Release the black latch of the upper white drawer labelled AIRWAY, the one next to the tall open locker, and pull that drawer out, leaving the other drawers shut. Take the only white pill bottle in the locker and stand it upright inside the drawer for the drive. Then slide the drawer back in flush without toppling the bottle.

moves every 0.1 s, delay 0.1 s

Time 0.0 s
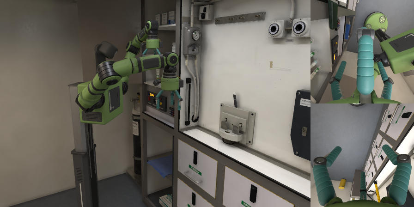C514 R516572526500600500527500596102e450527507 L496528642500600500473500404102e461506692

hold
R502507505501502498500
R506517512502505495497
R510531521505510492500
R514543529509513491500
R516550534513515492500
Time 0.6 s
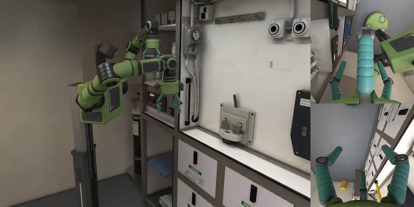C514 R518578531506600503533495594099e449529505 L496528642500600500473500404102e461506692

R517551536516515493496e507520491
R516549535518516496500e508521492
R514546533519516499500e509523493
R512543530519516501500e510525494
R510539527519516502500e509525494
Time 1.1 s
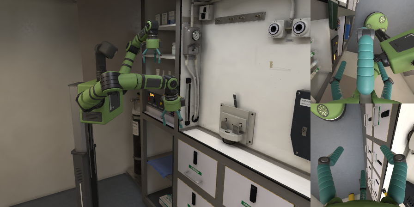C514 R525599545516596523553472580095e452537502 L496528642500600500473500404102e461506692

R509536525519516503500
R508533523518517503497
R507531521517517503500
R506529520517517504500
R505528518517517504500
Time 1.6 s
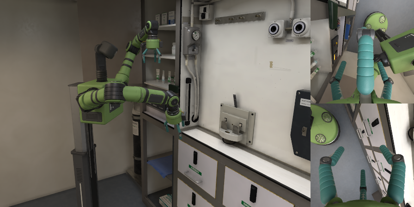C514 R528614555520588543571457556092e456548499 L496528642500600500473500404102e461506692

R505527518517518504500
R505526517516518503500
R505526516516518503500
R504525515516518502500
R504524515516518502500e499518496
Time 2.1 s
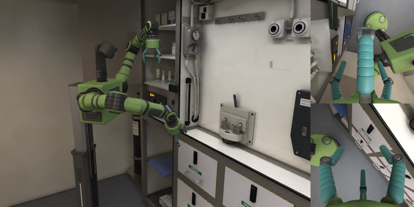C514 R531625562529577557584451524092e457557497 L496528642500600500473500404102e461506692

R504523514516518501500
R504523513516518501500
R503523513515518500500
R503522512515519499500
R503521512515519498500
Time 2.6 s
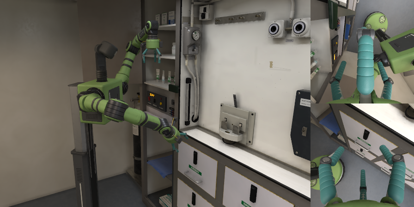C514 R533635568544564563586451490092e457566496 L496528642500600500473500404102e461506692

R503520512515519497500
R503520512515519497500
R503521511515519496500
R503521511514519495500
R503521510514519495500
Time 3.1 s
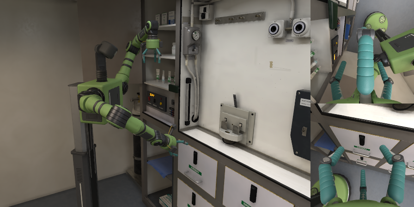C514 R534644573564547561577453456092e459573498 L496528642500600500473500404102e461506692

R503520510514519494500
R503520510514519494500
R502521510514518493500
R502521511514518492500
R502522511514518491500
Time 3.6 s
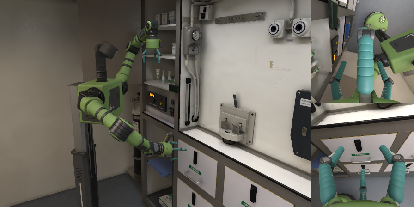C514 R535653578582530549557459429092e460590502 L496528642500600500473500404102e461506692

R502522511514518491500
R502522511514518490500
R502522511513518490500
R501520510512516490500
R501517508510513491500
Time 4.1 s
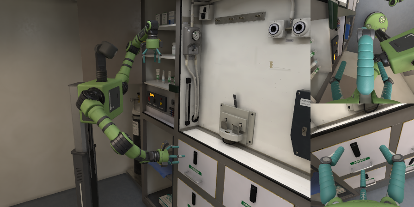C514 R537662582595509529531469410092e459611515 L496528642500600500473500404102e461506692

R500511505507509494500
R500506503
R500502501501502499500
hold
R500500500
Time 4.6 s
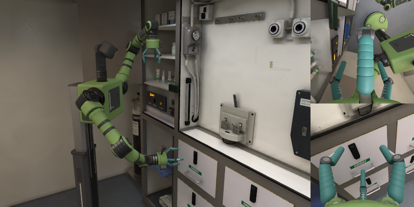C514 R537666584598500520519474405092e457621524 L496528642500600500473500404102e461506692

hold
R500501500 L500501500
R500505500e500505501 L500505500e500505500
R500513500e500513500 L500513500e500513500
R500523500e500522501 L500522500e500521501
R500530500e499528503 L501530500e500527502
R500532500e499530504 L501532500e500528503
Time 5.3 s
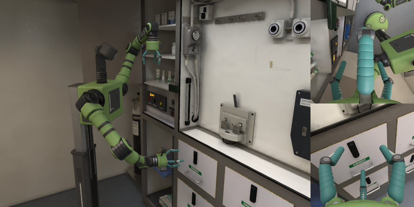C514 R537669584598500520519474405092e457625525 L496532642500600500473500404102e461509692

R500529501e500528502 L500529500e500527501
R500527500e500527501 L500527500e500527501
R500525500e500526500 L499525500e500526500
R500524499e500525499 L500524500e500526499
R500520500e501523496 L500520500e500524496
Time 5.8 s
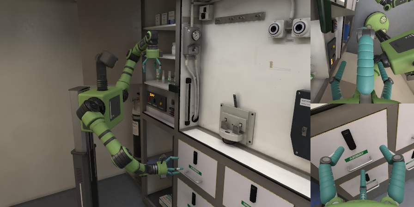C514 R537682584598500520519474405092e457636526 L496544642500600500473500404102e461521693

Le500516496
hold
hold
hold
hold
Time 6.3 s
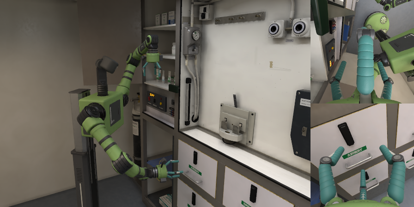C514 R537687584598500520519474405092e457642524 L496549642500600500473500404102e461527692

R500501500
hold
R505503503500500500482
R515507509
R527513518500500500460
R539519525500500500469
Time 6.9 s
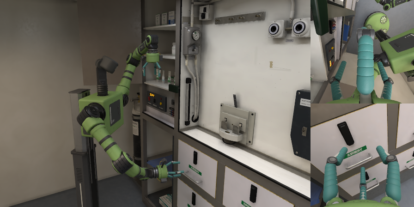C514 R538688585598500520519474405074e458643526 L496549642500600500473500404102e461527692

R544520528500500500467
R544518527
R537512522
R528506515500501501500
R518503509
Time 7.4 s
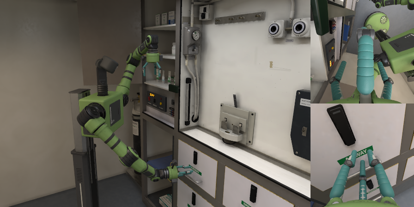C514 R556695595598499520519474405030e462646551 L496549642500600500473500404102e461527692

hold
R504501502
hold
hold
hold
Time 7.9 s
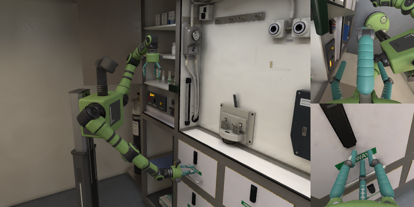C514 R560695598598500519519474405030e463646560 L496549642500600500473500404102e461527692

hold
R502500501
R504500502
R506500503
R506500503
hold
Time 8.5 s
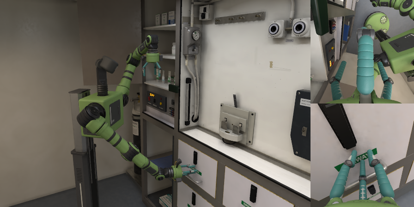C514 R562695598598500519519474405030e463645563 L496549642500600500473500404102e461527692

R500500500
hold
hold
hold
hold
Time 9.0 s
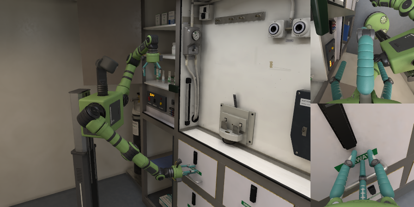C514 R562695598598500519519474405030e462645564 L496549642500600500473500404102e461527692

hold
R500495500
R500489500
R500487499
R498489498
R496492496
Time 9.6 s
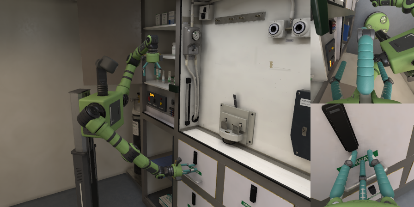C514 R561693599598501520519474405030e464645558 L496549642500600500473500404102e461527692

R493493494
R490491491
R488489489
R488486489
R489484489
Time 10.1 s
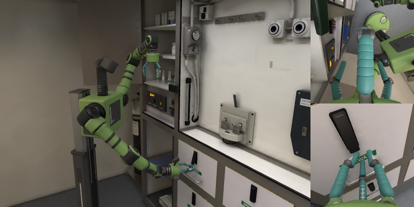C514 R557691597598501520520474405028e464644549 L496549642500600500473500404102e461527692

R490482489
R492480490
R494480492
R496482494
R498487496
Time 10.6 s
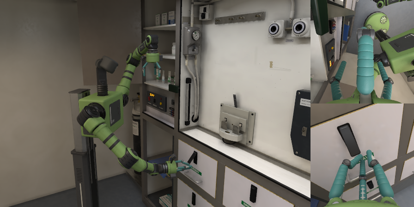C514 R552685594598501520519474405026e463643537 L496549642500600500473500404102e461527692

R500492497
hold
R501495498
hold
hold
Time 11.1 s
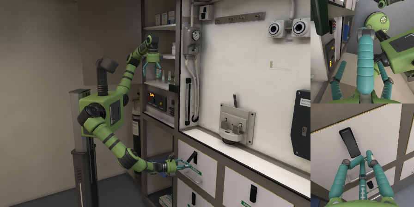C514 R551683593598501520519474405025e463642535 L497549642500600500473500404102e461527692

hold
hold
R496511502499500500500
R491524504497499501503
R488535508492497505500
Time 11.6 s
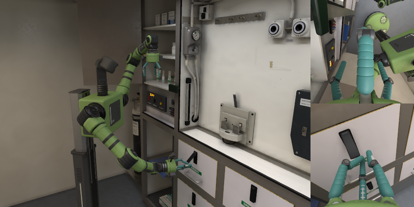C514 R551683593598500519518474405026e463642535 L496549642500600500473500404102e461527692

R488536510487495508506
R491532513483493510500
R493530514482492511503
R496528515481492511500e509493506
R499527516482492510500e511492511
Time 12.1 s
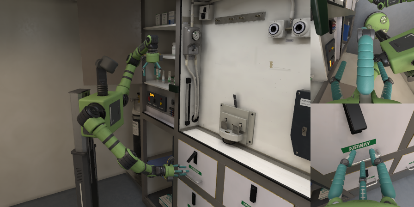C514 R547697597595516525530458414041e462644538 L496549642500600500473500404102e461527692

R509524516485493508500e511494520
R517522515489494506500
R522516512
R520511509
R513506505
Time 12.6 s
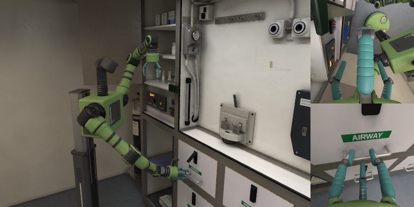C514 R552706603591530530541447426041e466642547 L496549642500600500473500404102e461527692

hold
hold
hold
R500500500500500500469
hold
hold
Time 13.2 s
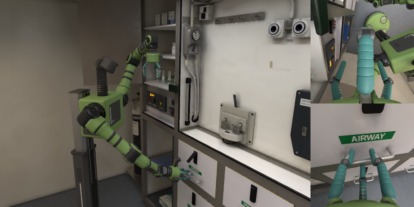C514 R555707604591530530542447426041e466643552 L496549642500600500473500404102e461527692

hold
hold
hold
hold
hold
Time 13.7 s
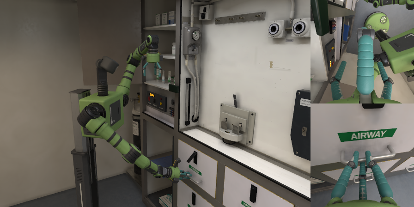C514 R554709604590531530542447426019e466643552 L497549642500600500473500404102e461527692

R491494494
R478494487
R462493478501501498500
R450493471
R444493468502501497500
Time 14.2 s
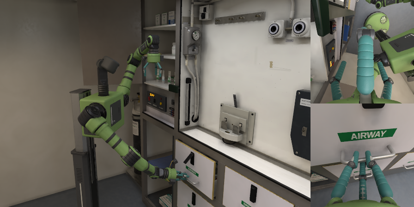C514 R547709600590531529542447426019e464643544 L498549643499600500473500404102e461527692

R443492467
R443492467502501496500e477498454
R444492467
R444492467502501496500
R443491467502501496500
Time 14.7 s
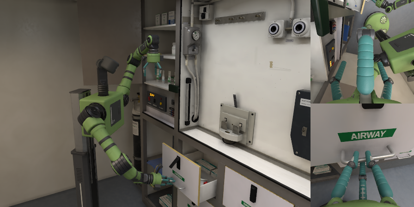C514 R523709586591530530541447426019e455643523 L497549642499600500473500404102e461527692

R443491467502501496500
R444491468502501496500
R452490472502501496500
R461490478e469498478
R476490486e477499486
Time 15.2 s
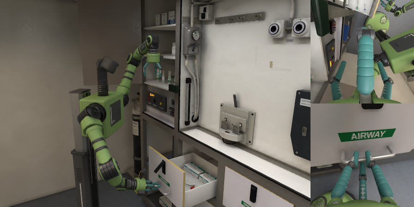C514 R500709573591527530541447425019e442642509 L497549642500600500473500404102e461527692

hold
hold
hold
hold
hold
R499491500 L497497505499496497500
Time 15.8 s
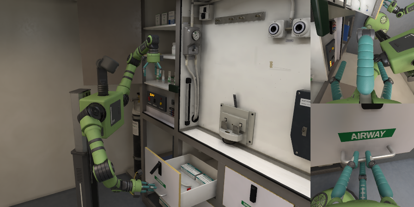C514 R496709571591527530540448425019e437642506 L497549642500600500473500404102e461527692

R499492500 L498494509499491493496
R499493500 L499490514498486490500
R499494500 L500488517497483488496
R499495500 L501487519496481487500
L502487520495480487500
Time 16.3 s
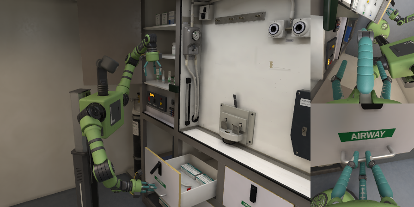C514 R496709571592527530540447425019e437642506 L498547645509600499487500401097e457527695

L502487520494480487497
L502486519493480487495
L502486519492480487500
L502486519491480487500
L501486520491480488500
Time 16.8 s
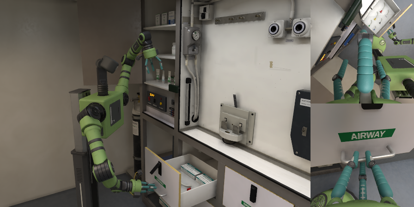C514 R496709571592526530540447425019e437643507 L500541653528596495515490402092e449529701

L500485520490481488500
L500485521490481489500
L499485521489481489497
L499485521488481490500
L498485520488481490496
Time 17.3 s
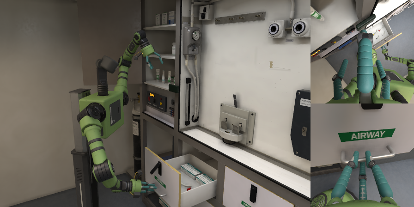C514 R496709571592526530540447425019e437643507 L501535662546589492539472412091e443533706

L497485521487481490500
L497484521487481490500
L496484521487481491500
L496484522486482491500
L495484522486482491500
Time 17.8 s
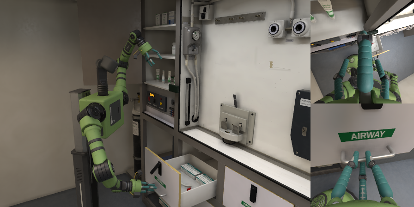C514 R496709571592526530540447425019e437643507 L501529670560580491556450433087e437536711

L495484522485482491500
L494483522485482491500
L494483522484483492500
L493483523484483492500
L493484523484484492500
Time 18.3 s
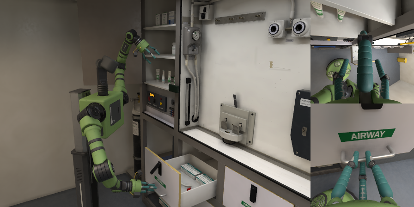C514 R496709571592526530540447425019e437643507 L500522679571569492562431462087e431540714

L493484524483484491500
L493484524483484491500
L493485525483484492500
L492485525483485492500
L492485526482485492500
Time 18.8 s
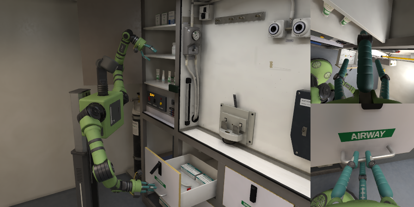C514 R496709571592526530540447425019e437643507 L498516689581559494559419496087e427544716

L491486526482485492500
L491486527481485492500
L491486527481486492500
L490487528481486492500
L490488529481487492500
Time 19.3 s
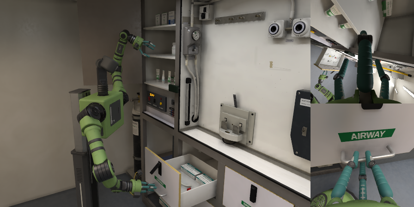C514 R496709571592526530540447425019e437643507 L495510699588548497547417530087e424547718

L490488530481487492500
L491489531481487492500
L492489531480487492500
L495490532480487492500
L500489532480488492500
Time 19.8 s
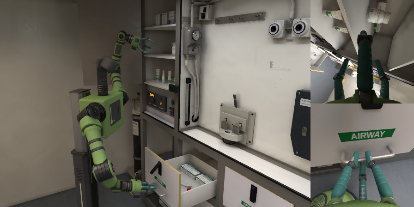C514 R496709571592526530540447425019e437643507 L493505712592538502529426560087e421550719

L509490532480489492500
L525491530481490493500
L540493527483492495500
L546496521486494497500
L541497516490496498500
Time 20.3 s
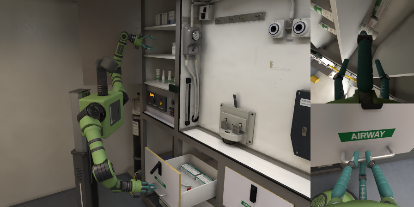C514 R496709571592526530540447425019e437643507 L500501724595531507512445582087e424550720

L526499510
L511499505
hold
hold
hold
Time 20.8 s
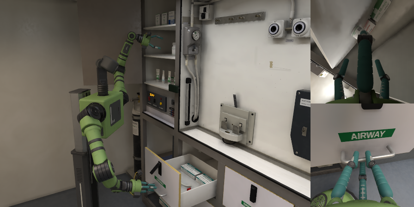C514 R496709571592526530540447425019e436643507 L511501728595530508508452587087e429548720

hold
hold
L496499502
L495499502
hold
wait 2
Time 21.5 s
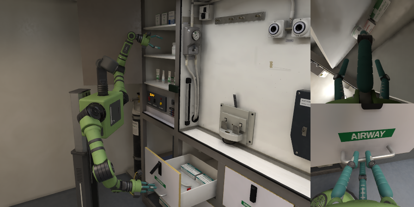C514 R496709571592526530540447425019e437643507 L511500728595530508508452587087e429548720

L509500503
L522501506500501499500
L539503508499503499500
L549504510499503499500
L551503510500503499500
L547502508500502499500
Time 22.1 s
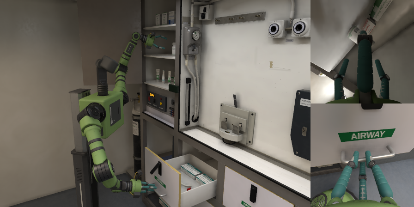C514 R496709571592526530540447425019e437643507 L522501730595530505510452587087e435546719

L541501506
L536500504
L529499503
L522499502
L513499502
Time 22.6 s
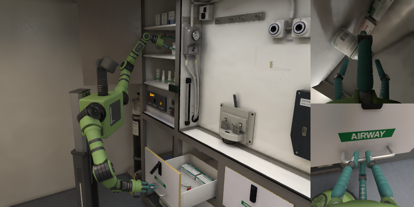C514 R496709571592526530540447425019e436643507 L540502732596529503512452587087e447542715

L505499502
hold
hold
hold
L497499501500500500460
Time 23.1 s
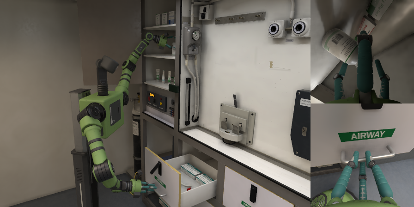C514 R496709571592526530540447425019e436643507 L544502732596529503511452587087e450541714

L497499501500500500460
L498499501500500500460
L498500501500500500465
hold
hold
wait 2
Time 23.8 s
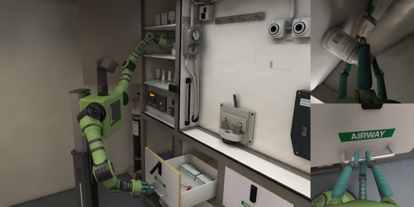C514 R496709571592526530540447425019e436643507 L544502732596529504511452587059e450541714

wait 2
L494494501
L487490500
L467489499
L446492498
R499496500 L431495498e460517516
L425498498
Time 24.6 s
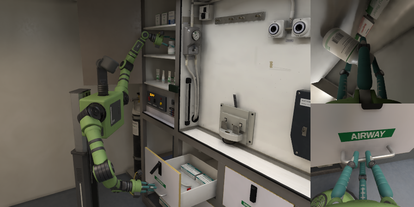C514 R496709571592526530539447425019e436643507 L534499732596529504511452587059e445541714

L426500497
L427500497
L427500496
L428502494500501501500
L439512484500507502500
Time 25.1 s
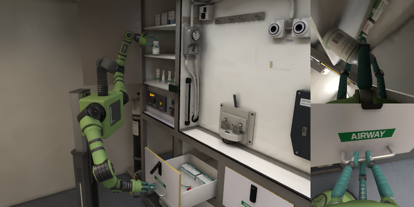C514 R496709571592526530539447425019e436643507 L503499731596529504511452587059e429548720

L455523471501513503500
L480534460501519505500
R499497500 L500541454502522506500
R499498500 L513545450502524506500
L517547449503524506500e534534520
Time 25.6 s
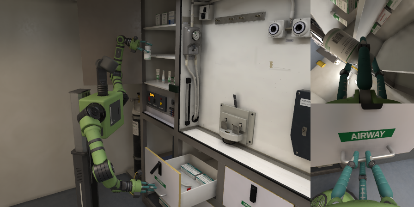C514 R496709571592526530539447425019e437643507 L491510717593533484531452582059e423559725

R499499500 L517549450503524506500
R499500500 L516551454503522505500
L513548461503518504500
L511543468502515504500
L509538473502512504500
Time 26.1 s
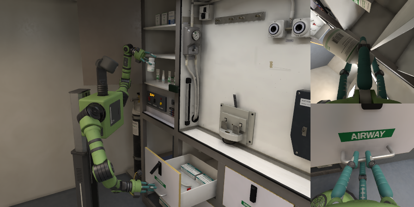C514 R496709571592525530539447425019e436643507 L498531698582540459557451566059e440575732

L507533476502510503500e572527491
L506529480502508502500e563523488
Re499502500 L505527484502507502500e542522489
Re499501501 L504527486501506502500e523522493
Re499499501 L503527487501506502500e515523494
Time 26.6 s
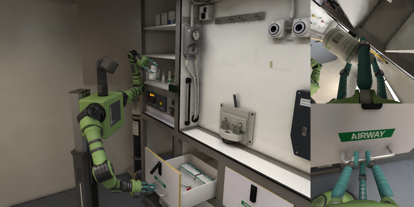C514 R496709571592525530539447425019e436643507 L501545688574544449567452556059e466587729

L505536483501507502500e516532492
L507548477502509502500e519544488
L508558473502511503500e516554485
L508563472502511503500e507559484
L507565473502511503500e496561484
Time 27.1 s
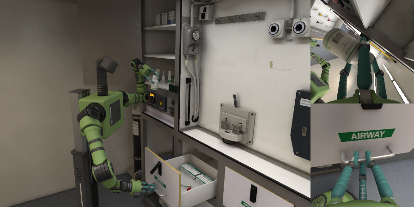C514 R496709571592525530539447425019e436643507 L503563680566546441575453547059e474603724

L507565473502510503500e485560485
L507564471502510503500e475558485
L509563469502510502500e466553486
L510561467501510502500e459546488
L511559465501509501500e461542485
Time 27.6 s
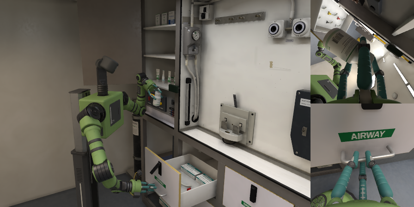C514 R496709571592525530539447425019e436643507 L507591667555550433582454534059e468628717

L513557462500509500500e469540479
L515555459499509500500
L517553456498509499500
L517550453497508499500
L518547451497507498500
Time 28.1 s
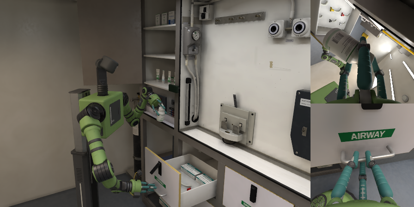C514 R496709571592525530539447424019e436643507 L513615650546549426586455523059e455645708

L520545449496507498500
L522542447496506498500
L523540445495506498500
L523537444495506498500
L523536443494506498500e507518461
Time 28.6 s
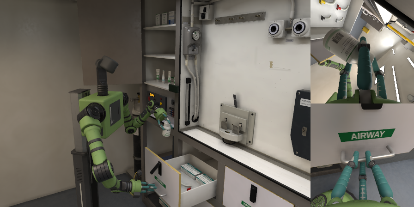C514 R496709571592525530539447424019e436643507 L522634628540543419587454518059e452656695

L524536443494506498500e509516459
L524536442494506498500e510514459
L524536442494506498500e512510460
L524535443494506498500e514507461
L521531449495505498500
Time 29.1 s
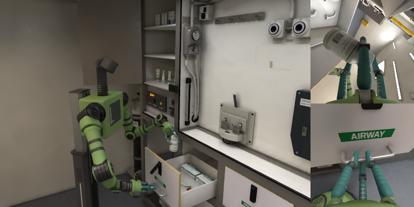C514 R496709571592525530539447424019e436643507 L532649604533534412587453515059e455662679

L518525458496504498500
L511516472497503499500
L506508486
hold
hold
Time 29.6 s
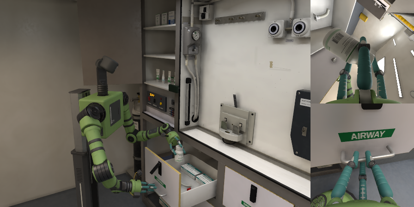C514 R496709571592525530539447424019e436643507 L537658591529529409587453513059e459664668

hold
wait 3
L502499499
hold
hold
hold
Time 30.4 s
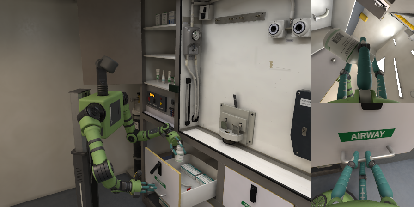C514 R496709571592525530539447424019e436643507 L538658590529529409587453513059e459663668

L500500500
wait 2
L507508495500497500500
L515517489500494500500
L524529482500491500500
L531536478501488500500
L534541476501487500500e504500466
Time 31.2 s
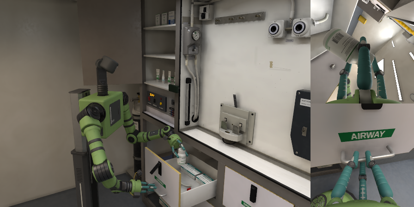C514 R496709571592525530539447424019e436643507 L542663587534529410586453518059e460664664

L536543475501486500500
L536543476501486500500
L536543478501487500500
L535540484501489500500
L533538491501492500500
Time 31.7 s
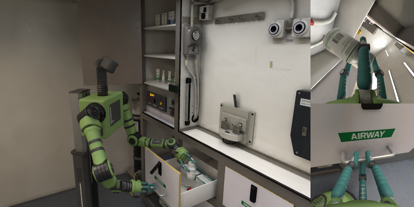C514 R496709571592525530539447424019e436643507 L557680577550529418582453533059e464662650

L527535498
L519534502
L511529503
L504523502
L501513500
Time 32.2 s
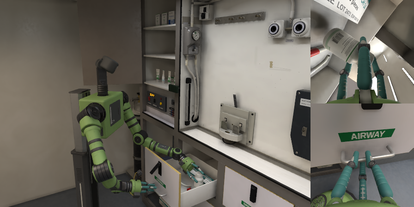C514 R496709571592525530539447424019e436643507 L568696575555529422579452538059e474657644

L500506500
hold
hold
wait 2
L500502500
L500504500
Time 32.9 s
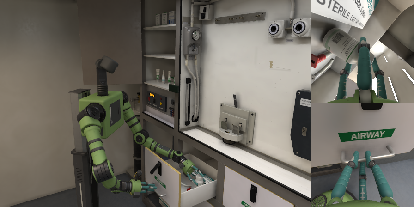C514 R496709571592525530539447424019e436643507 L568699575555530422579452538059e476655643

L499506500
R500500500 L499506500
L500507500
R500500500500500500500 L500499500
hold
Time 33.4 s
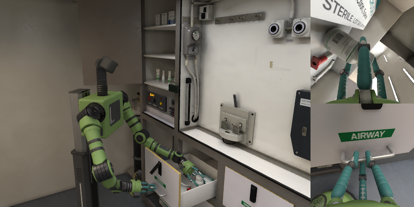C514 R496709571592525530539447424019e436643507 L568700575556529422579452538059e477655642

hold
hold
hold
hold
L500500500500500500525
hold
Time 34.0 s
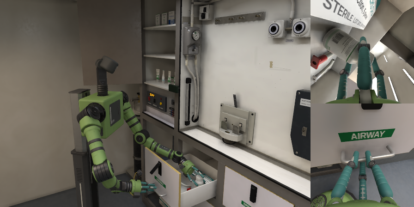C514 R496709571592525530539447424019e436643507 L568700575555530422579452538059e476655642

hold
hold
hold
hold
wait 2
L496488506
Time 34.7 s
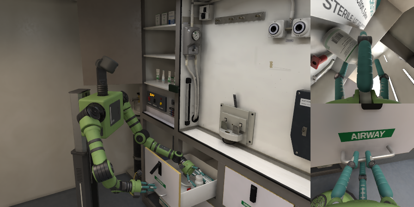C514 R496709571592525530539447424019e436643507 L568700575555530422579452538084e476655642

L492474511
L485457514499501499500e472519528
L479446512499502499500e472517527
L475439502498505499500e476512519
L473437492498507499503
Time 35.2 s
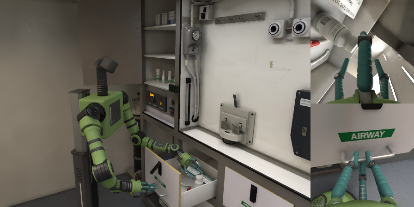C514 R496709571592525530539447424019e436643507 L563686579555529421579452537084e469660650

L471436487497508499500
L470436487497509498508
L470436491497509498500e497501503
L470436495497509498506e501500503
L471435498497509499500e505498503
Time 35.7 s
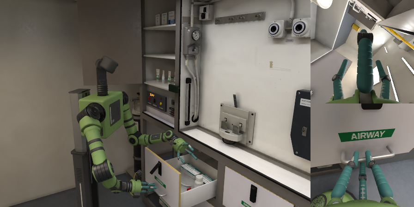C514 R496709571592525530539447424019e436643507 L551659575546525415582451530095e464662654

L472436500497509499504e510497503
L475443501498508499500
L480455501498507499500
L488472500
hold
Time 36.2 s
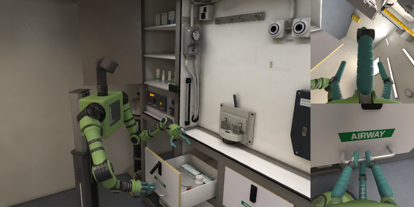C514 R496709571592525530539447424019e436643507 L540636575537522410584451522102e467662655

L498496500
hold
hold
hold
R510500506
R521500513
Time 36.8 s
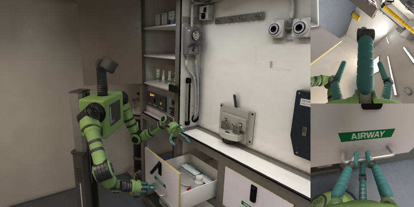C514 R496709571592525530539447424019e436643507 L539634575536521409584451522102e468661655

R537500522
R547500528
R553500531
R553500531
R553500531e530503535
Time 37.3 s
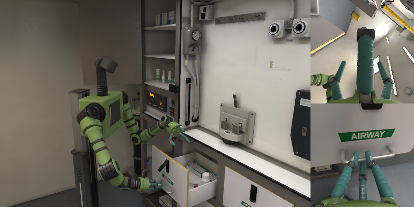C514 R510709579592525530539447424019e444645514 L539634575536521409584451522102e468661655

R552500530
R553500531 L501500500
R553500531
R552500531
R550500529
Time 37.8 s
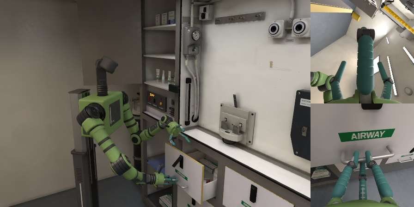C514 R532709592592525530538447424019e455647530 L539633575536521409584451522102e468661655

R543500525
R534500520
R526500515
R520500512
R515500509
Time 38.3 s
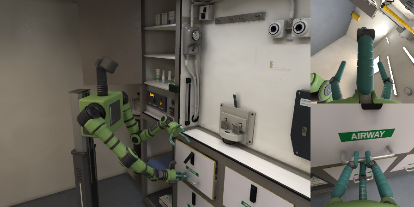C514 R550709601592525530539447424019e462646548 L539633575536521409584451522102e468661655

R512500507
R508500505
R506500504
hold
hold
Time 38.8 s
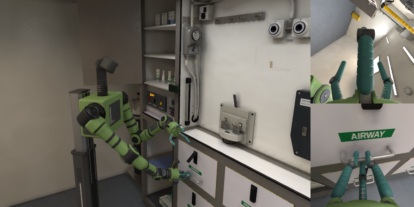C514 R554709604592525530539447425019e463646555 L539633575536521409584451522102e468661655

hold
hold
hold
R501501501
hold
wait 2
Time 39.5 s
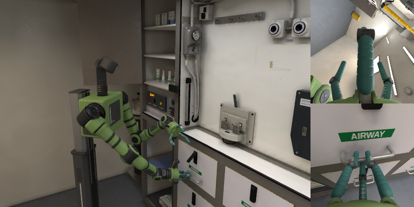C514 R554709604592525530539447425019e463646555 L539633575536521409584451522102e468661655

R500500500
hold
hold
hold
R500500500500500500526
hold
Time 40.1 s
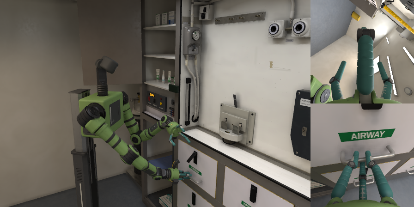C514 R554709604592525530539447424019e463646555 L539634575536521409584451522102e468661655

hold
R500501500
hold
hold
R498500500
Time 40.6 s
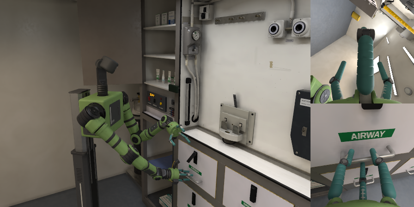C514 R554709604592525530539447425045e463646555 L539633575536521409584451522102e468661655

R491497497
R481494494500500500515
R467491487
R456490482500500500538
R450491477
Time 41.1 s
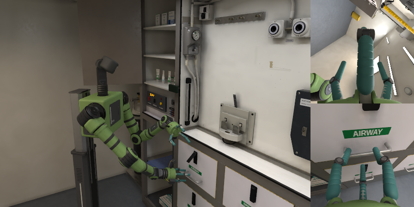C514 R547707602592525530539447425063e462646547 L539634575536521409584451522102e468661655

R450493476500500500531
R457495479
R466497483
R479498490
hold
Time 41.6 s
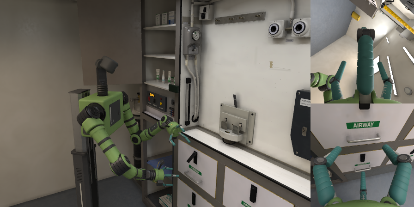C514 R529704593592526530539447425102e454646527 L539633575536521409584451522102e468661655

R497500499
hold
hold
hold
hold
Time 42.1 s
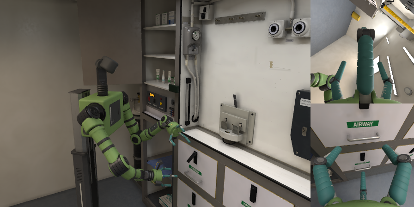C514 R527704593592525530539447425102e453647525 L539634575536521409584451522102e468661655

hold
hold
hold
hold
hold
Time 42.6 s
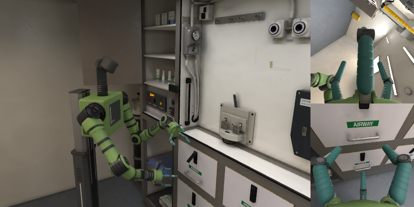C514 R527704593592525530539447425102e452647525 L539634575536521409584451522102e468661655

done
